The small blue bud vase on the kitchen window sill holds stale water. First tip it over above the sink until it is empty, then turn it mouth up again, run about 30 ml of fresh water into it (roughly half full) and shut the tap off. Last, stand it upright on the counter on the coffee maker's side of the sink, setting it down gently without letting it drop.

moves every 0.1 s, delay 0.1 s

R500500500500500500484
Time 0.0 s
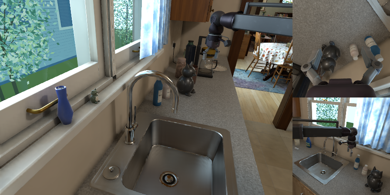C527 R587564489500600500411500454070e601515468

R496500499501497501500
R489500496503493502500
R478499492507486504500
R465498488511477506500
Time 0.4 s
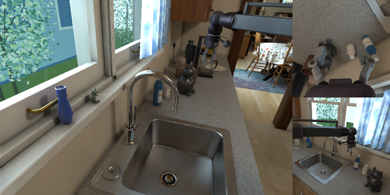C527 R582564488496600505417500444054e598515464

R454496482514470507500
R447494477518465506500
R444491473521462505500
R445489470522461504500
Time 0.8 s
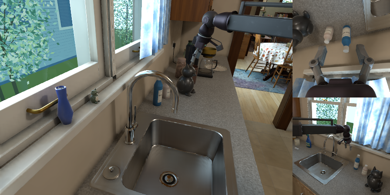C527 R562562481483596522448511415054e588515453

R446487468523462503500
R448485466525463501500
R450484462526464499500
R451483459526465498500
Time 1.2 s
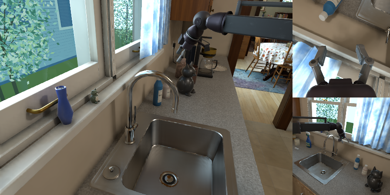C527 R539556467464585540500543410054e576515433

R453482458527467497500
R456482457527469496500
R458482455527470496500
R459482453527471495500
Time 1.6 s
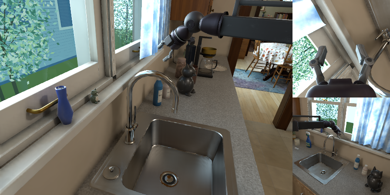C527 R518549449448570549542571444054e565515413

R461483452527473495500
R462483451527475495500
R463484449527476494500
R465485448527477494500
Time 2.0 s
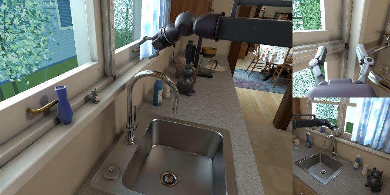C527 R500542429434555551562578498054e555515394

R466486448526478494500
R467487447526479494500
R468489446525480494500
R469490445524481494500
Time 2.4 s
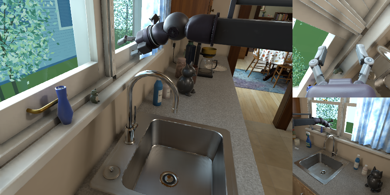C527 R484536406423543547563561547054e546515375

R470491444523482495500
R471492443523483495500
R472494443522485494500
R472496442520486494500
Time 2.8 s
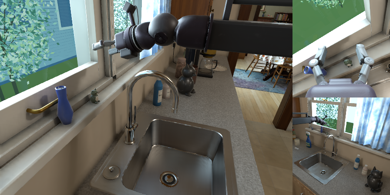C527 R470533381416536540551533580054e536515357

R474498445518487495500
R476499449515488496500
R480499456511490497500
R484499465508493498500
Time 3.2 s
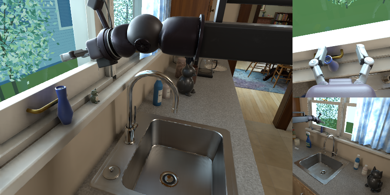C527 R458532358412534532537507593054e526515339

R489500476505495499500
R492500485502497499500
R496500493
hold
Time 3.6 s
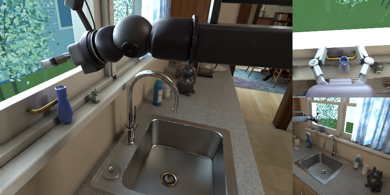C527 R453532349411534529531500595054e521515331

R500500500
hold
hold
R500502500
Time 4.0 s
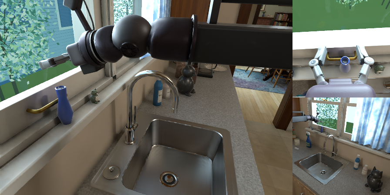C527 R453532349411534529531500595054e521515331

R500508500e500508500
R500516500e500516500
R500523500e500521500
R500528500e499522500
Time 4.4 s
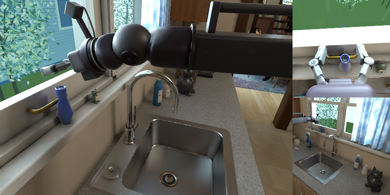C527 R453538348411535529531500595054e521521331

R500528500e499522501
R500525500e499522500
R500525500e500522500
R500525500e500522500
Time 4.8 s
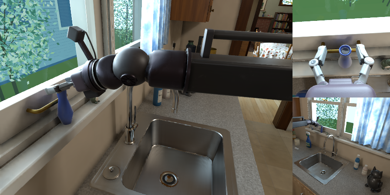C527 R453547348411536529531500595054e521529331

R500524500e500522500
R500519500e501522500
R500511500e501515500
hold
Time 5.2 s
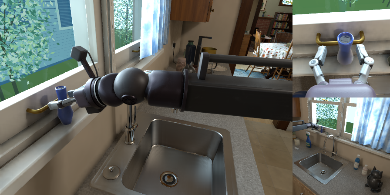C527 R453556348411534529531500595054e521539331

hold
R500498504500500501485
R499499507500500501460
R499499506500500501460
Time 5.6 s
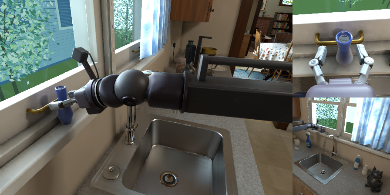C527 R452556350410534529531500595048e521540332

R499499502500500500460
R500500500501500500463
hold
hold
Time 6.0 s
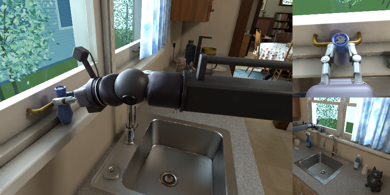C527 R452556350410533529531500595023e521540332

hold
R502498500500500502500
R505496499500500503500
R511493497501500504500
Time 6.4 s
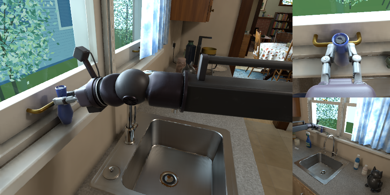C527 R453555350410532529531500595023e522540332

R518492494502500505500
R529494489501501504500
R538497488500502502500
R543499499500503501500
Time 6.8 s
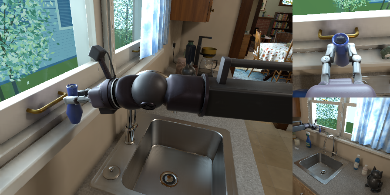C527 R463553346409527530532500595023e530540329

R545500513500503500500
R545501523500503500500
R544500527500503500500
R543500529500503500500
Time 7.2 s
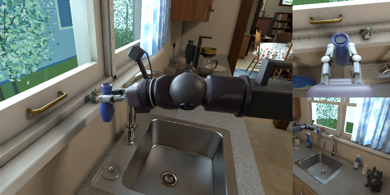C527 R483553352410527534536500593023e549540330

R543501529500503500500
R543501530500504499500
R543501530500504499500
R542501530500505499500
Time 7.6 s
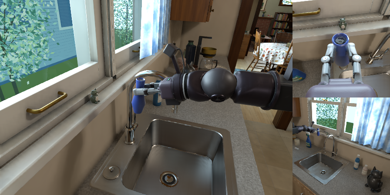C527 R505553365412528539541500591023e572540340

R542501530500505500500
R542501530500505499500
R542502530500506499500
R542502529499508499500
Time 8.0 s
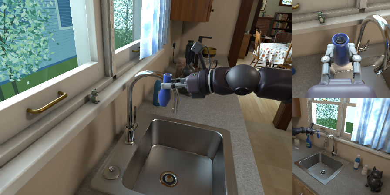C527 R521554376415529545547500588023e584540346

R541502530499509499500
R540502531500509499500
R538503532499510499500
R535503535499511499500
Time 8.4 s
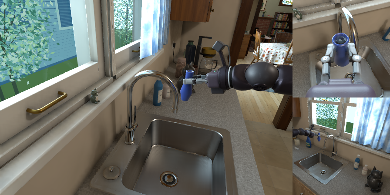C527 R542555391423531556559500581023e602540353

R531502538500511499500
R522502540500510499500
R514502539500509499500
R507501534500507500500
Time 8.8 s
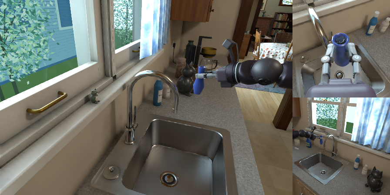C527 R553556407433533567570500571023e608540362

R504501527500505500500
R502501518500504500500
R501500511
R500500505500501500500
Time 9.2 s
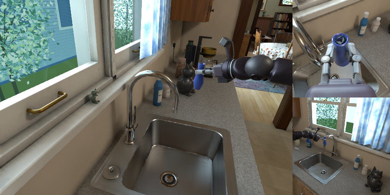C527 R555556415437533570574500567023e607540368

hold
hold
hold
hold
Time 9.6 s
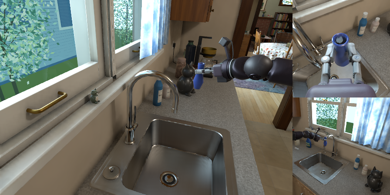C527 R555556416437533570575500567023e607540369

hold
R500501500
R500504500e500504500
R500509500e500510500
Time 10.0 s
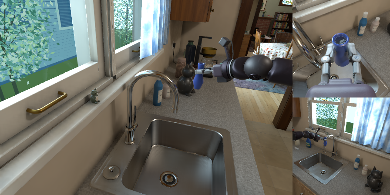C527 R555556416437533570575500567023e607540369

R500515500e500516500
R500520500e500519500
R500524500e499522500
R500528500e499522501
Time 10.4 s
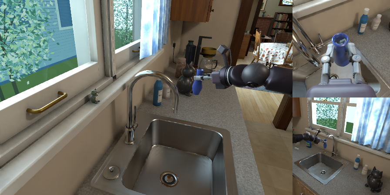C527 R555565416437533570575500567023e607549369

R500527500e499522501
R500526500e499522500
R500525500e500522500
R500525500e500522500
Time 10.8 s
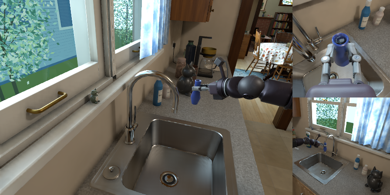C527 R555575416438535570575500567023e607556369

R500525500e500522500
R500525500e500522500
R500524500e500522500
R500525500e500522500
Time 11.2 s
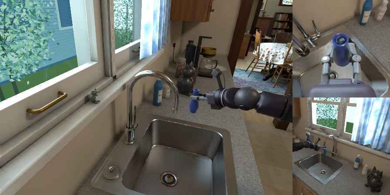C527 R555585416438535570575500567023e607566369

R500525500e500522500
R500525500e500522500
R500525500e500522500
R500525500e500522500
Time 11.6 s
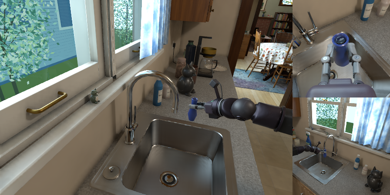C527 R554595416437535570575500567023e607576369

R501524500e500522500
R501524500e500522500
R500524500e500522500
R500521500e500522500
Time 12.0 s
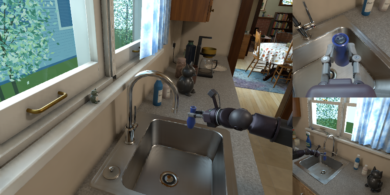C527 R555604416437535570575500567023e607586369

R500516500e500519499
R500510500e500512500
R500504500
hold
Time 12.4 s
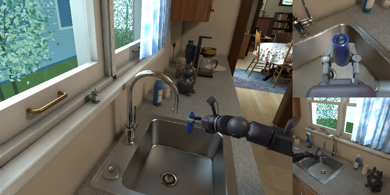C527 R555611416437533570575500567023e607594369

hold
hold
hold
hold
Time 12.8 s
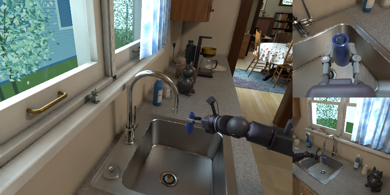C527 R555610416437533570575500567023e607594369

hold
R500500500496502505500
R500499500491505511500
R500497500484509519500
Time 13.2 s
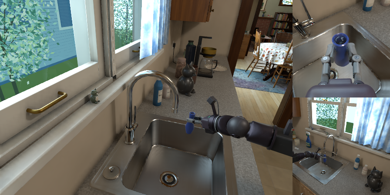C527 R555610416437533570576510564023e607594369

R500497500477512527500
R500497500473513531500
R500497501473513531500
R500497500473513531500
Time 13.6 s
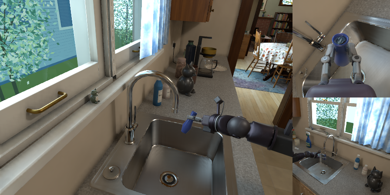C527 R555609416436530571570562536023e607594368

R500498500472513531500
R500498500472513531500
R500498500471513532500
R500498500471513533500
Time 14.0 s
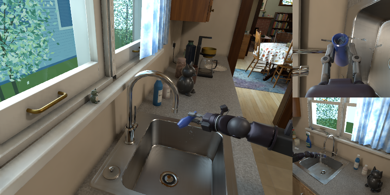C527 R555608416436528572539592498023e607594368

R500498500471512533500
R500498500470512533500
R500498500470512532500
R500498500470512532500
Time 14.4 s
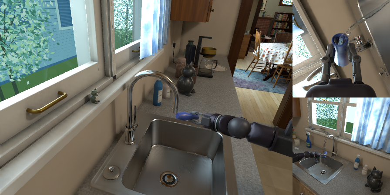C527 R555607416436526572486588455022e607595368

R500498500470512533500
R500498500470511533500
R500499500470511533500
R500499500470511532500
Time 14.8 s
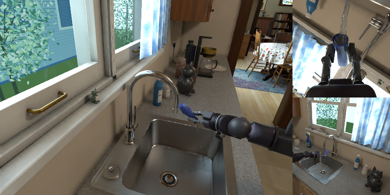C527 R555607416436525572441543432022e608594368

R500499500470511532500
R500499500470511532500
R500499500470511531500
R500500500476509525500
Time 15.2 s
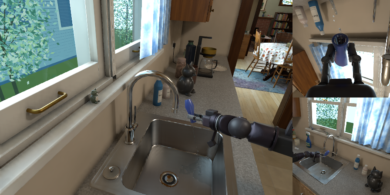C527 R554606416436524572424478439022e608594368

R500500500484506517500
R500500501492503509500
hold
R500500500
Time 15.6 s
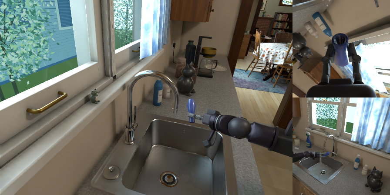C527 R554606416436524573427450452022e607594368

hold
hold
R500500501498499502500
R500501502496498504500
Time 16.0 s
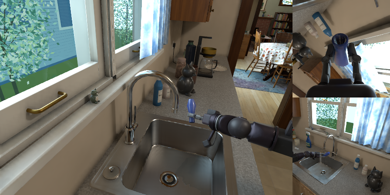C527 R554606416435524572428449453022e608594368

R500501504493496506500
R499501505489495509500
R499501505488494510500
R499501505489495508500
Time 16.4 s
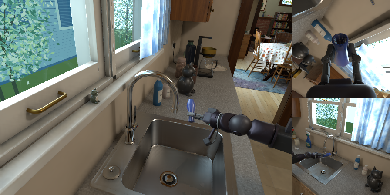C527 R554607418429525565437436456022e610594371

R498502504489496507500
R498502504489495507500
R498501504489495507500
R498501505488496506500
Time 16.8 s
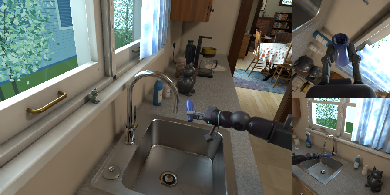C527 R554607420420527554449422464022e613594378

R498502505487496506500
R497502506485495506500
R497502507484494507500
R496501507482493507500
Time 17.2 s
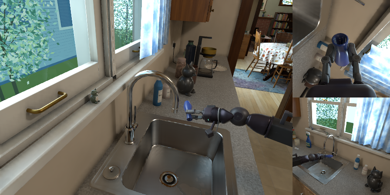C527 R553608422415528544459412477022e614594384

R494502510476493507500
R492503513470492507500
R491503516467491506500
R489502518467492504500
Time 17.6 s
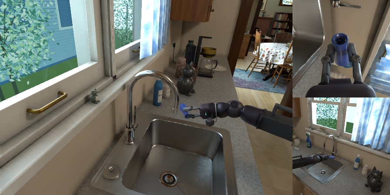C527 R550609427407530522471405509022e614594396

R486502519467493502500
R483501521468494500500
R478501522470495498500
R474501523472496496500
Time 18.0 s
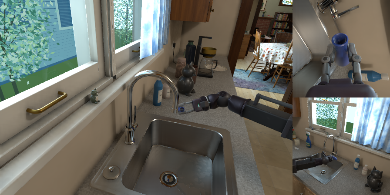C527 R544610436405532497471418550022e608594416

R470501522474496495500
R467501521475496494500
R465501520476497493500
R463501518478498493500
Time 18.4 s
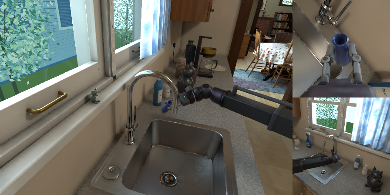C527 R530610446408533478463447576022e594594435

R460500514479498493500
R457500508480499492500
R455500498482501492500
R457500488485503494500
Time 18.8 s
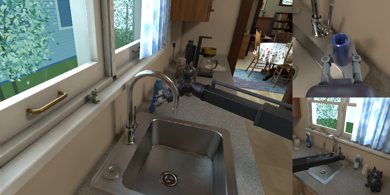C527 R510611451412533465457481588022e570594450

R462499482490503496500
R468499481495502498500
R473500484
R478500488
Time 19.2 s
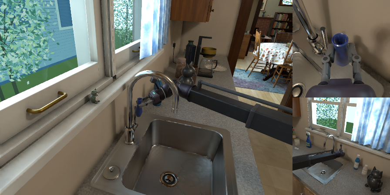C527 R496611445413533464460492591022e558594446

R484500491
R489500494
R493499497
R496500498
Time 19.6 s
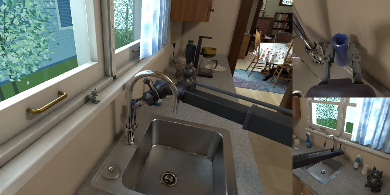C527 R489611442413533464460491591022e551594442

hold
hold
hold
R501500499
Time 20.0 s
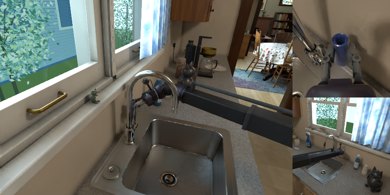C527 R489611441413533465460491591022e550594442

R502500497
R504499494
R506500492
R509500491
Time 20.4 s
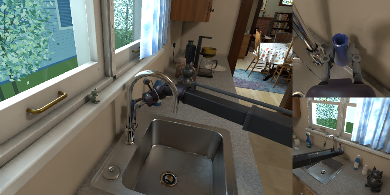C527 R490611440412533465460491591022e552594440

R510499491
R509499492
R507499493
hold
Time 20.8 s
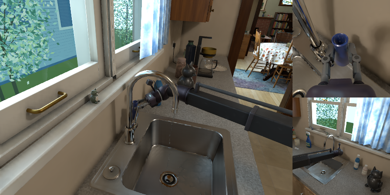C527 R493611439412533465460491591022e554594439

R502499494
hold
hold
hold
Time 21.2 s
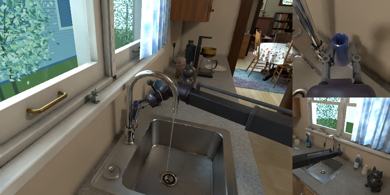C527 R493611439412533465460491591022e555594439

R500499497
R499499501
R504499506
R511500512499500500500
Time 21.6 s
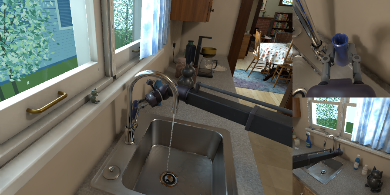C527 R493611439413533464460491591022e555594440

R522500515
R531500512499500500500
R538499500497501499500
R543500488496502498500
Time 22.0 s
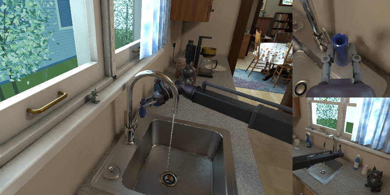C527 R504611444413533464460493591022e563594444

R544500477496502498500
R544500471496501498500
R544500468
R542500467
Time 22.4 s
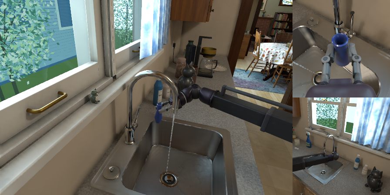C527 R523611433413533464462500593022e581594434

R539500465500500500500
R534500463
R524500464
R515500468
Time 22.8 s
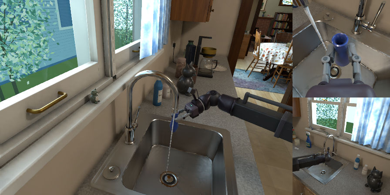C527 R540611415413533465462500593022e600594414

R508500478
R503500487
R500500494
hold
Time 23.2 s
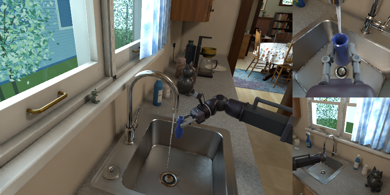C527 R542611408413533464462500593022e602594408

hold
hold
hold
R493500497
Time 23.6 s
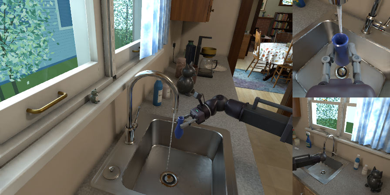C527 R541611408413533464462500593022e602594408

R485500493
R481500492
R482500492
R489499495
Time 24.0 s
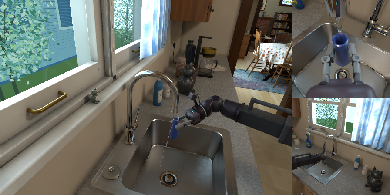C527 R535611405413533464462500593022e597594406

hold
hold
hold
R500500500
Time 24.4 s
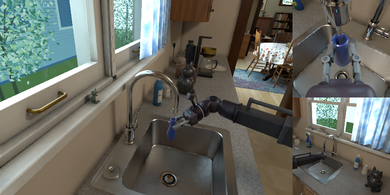C527 R533611404413533464462500593022e595594405

hold
hold
hold
hold
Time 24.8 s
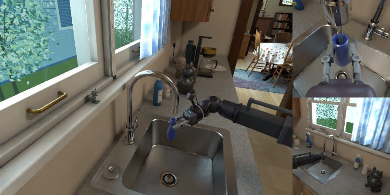C527 R533611404413533464462500593022e595594405

R501500501
R506500503
R511500505
R516499507
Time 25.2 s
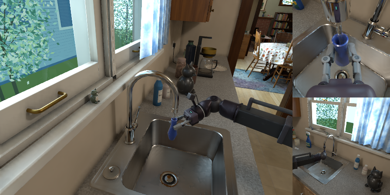C527 R535611405413533464462500593022e596594406

R516500510
R508500518
R497500528
R484500534
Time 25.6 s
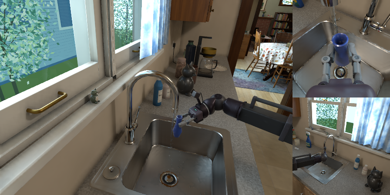C527 R540611411413533464462500593022e601594410

R473500534
R462500529
R456500522499501500500
R454500508496502498500
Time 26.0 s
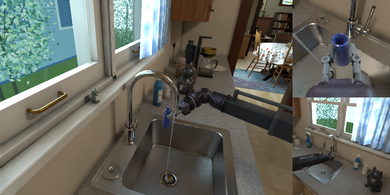C527 R525611427413533464462501593022e585594426

R456500495494503497500
R461499490495502498500
R466499493
R472499498499501500500
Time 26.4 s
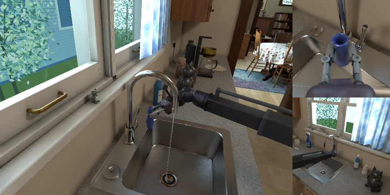C527 R509611425413533464465508593022e572594426

R477500501
R483500503
R487500505
R489499505
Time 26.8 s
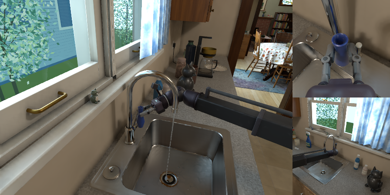C527 R499611426413533464465508593022e562594427

R489500507
R490501508
R492501509
R494501509
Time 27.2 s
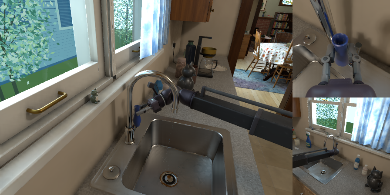C527 R495610427413533464465508593022e557594429

R496501509
hold
hold
hold
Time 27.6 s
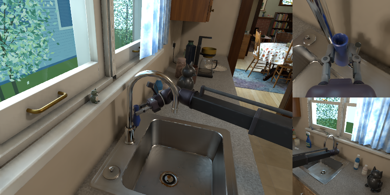C527 R495610427413533463464509593022e556594429

R498501508
R502501506
R513501505
R526501505
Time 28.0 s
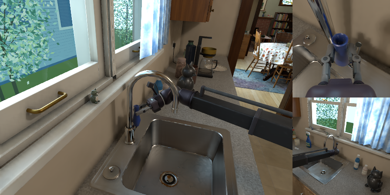C527 R496610427413533464464508593022e557594429

R539500509503499502500
R546499513506497503500
R548500520505498502500
R547500525503499501500
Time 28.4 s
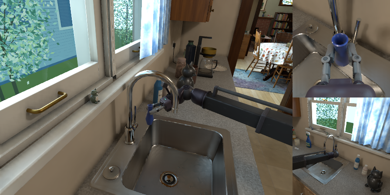C527 R513610432413533464463502593022e571594431

R545500528
R543499531
R542499533500500501500
R540499535
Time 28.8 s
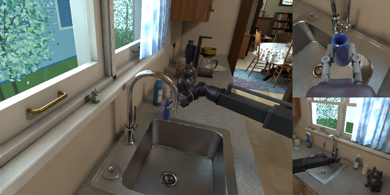C527 R536610446412533465463500593022e594594443

R538499536
R535499538499499501500
R533498540
R532498543500500501500
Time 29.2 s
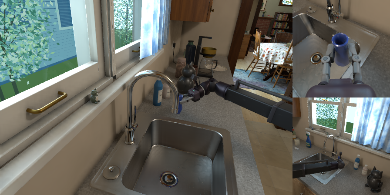C527 R551610460412531464462500592022e606594454

R530497544500500501500
R527497544
R522498541499500501500
R518498536
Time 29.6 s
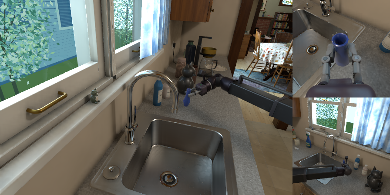C527 R565609480412529464462500592022e620594476

R512499526
R507499516
R503499506
hold
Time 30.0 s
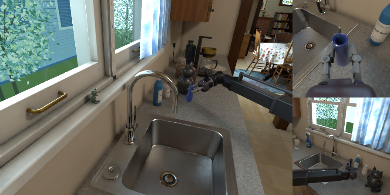C527 R569609488411529464462500592022e623595483

R500499500
hold
hold
hold
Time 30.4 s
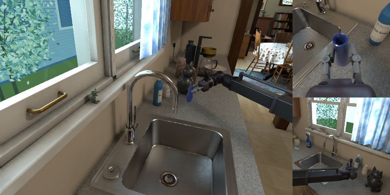C527 R569609488411529464462500592022e623594483

hold
hold
hold
R500502500
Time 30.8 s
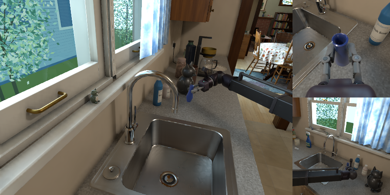C527 R569609488411529464462500592022e623594483

R500508500e500508499
R500516500e500516499
R500523500e500521499
R500527500e499522499
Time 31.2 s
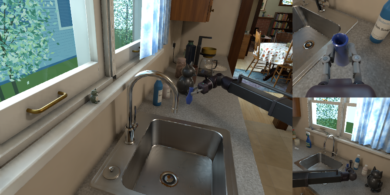C527 R569615488412529464462500592022e623600483

R500527500e499522499
R500525500e500522499
R500521500e501522499
R500515500e501519500
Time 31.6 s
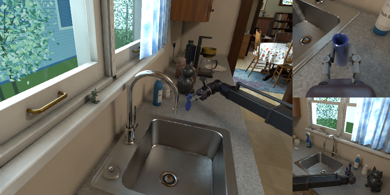C527 R569624488412530464462500592022e623608483

hold
hold
hold
hold
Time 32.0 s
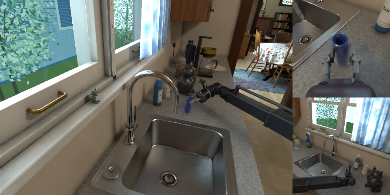C527 R569627488411529464462500592022e623613483

R500501500
R500503500501500498500
R500504500
R500503500501500498500
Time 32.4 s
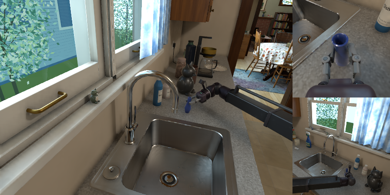C527 R569628488412531464462500592022e623613483

R500503500501500498500
R500503499501500498500
R500504500501500498500
R500505500
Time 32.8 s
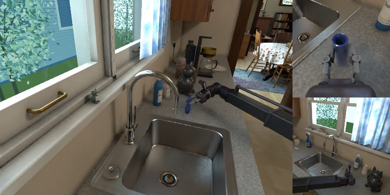C527 R569628488412533464462499593022e622613483

R500505500500500498500
hold
hold
R500506500501500498520
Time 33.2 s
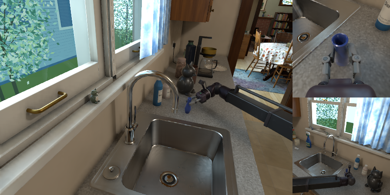C527 R569628488412533465462500593022e622613483

hold
hold
hold
hold
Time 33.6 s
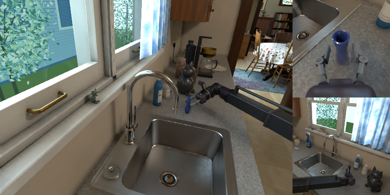C527 R569630488413535465462499593042e622613482

hold
R502499501499500501519
R507497503
R515492507498500504500
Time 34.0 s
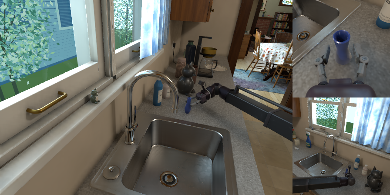C527 R570629488413534465462500593044e623613483

R523486510496500508500
R527480512495500511500
R526475512494500514500
R524472511493500515500
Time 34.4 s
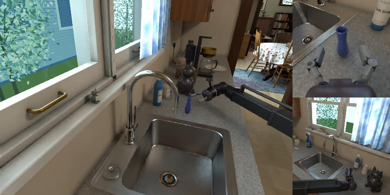C527 R582621493409517463462500593061e635613488

R520472510493500516500
R515475507494500514500
R509482504496500509500
R504489502498499505500
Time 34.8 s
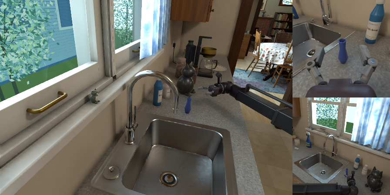C527 R589611496407497463463500593061e642613490

hold
R500499500499500501500
hold
hold
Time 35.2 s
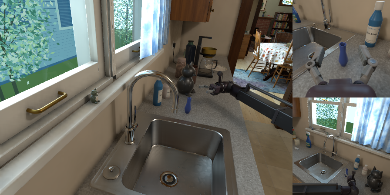C527 R589610496408495462462500593061e642613491

hold
hold
hold
hold
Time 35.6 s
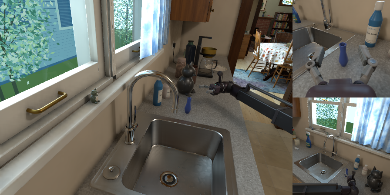C527 R589610496408495462462500593061e642613491

hold
hold
hold
hold
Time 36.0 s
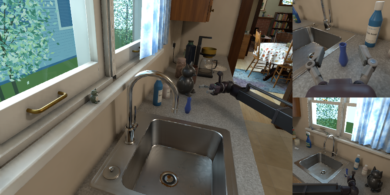C527 R589610496408495462462500593061e642613491

hold
hold
hold
hold
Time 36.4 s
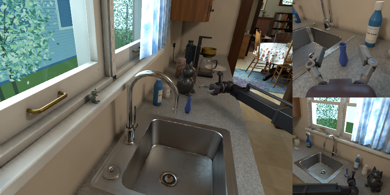C527 R589610496408495462462500593061e642613491

done
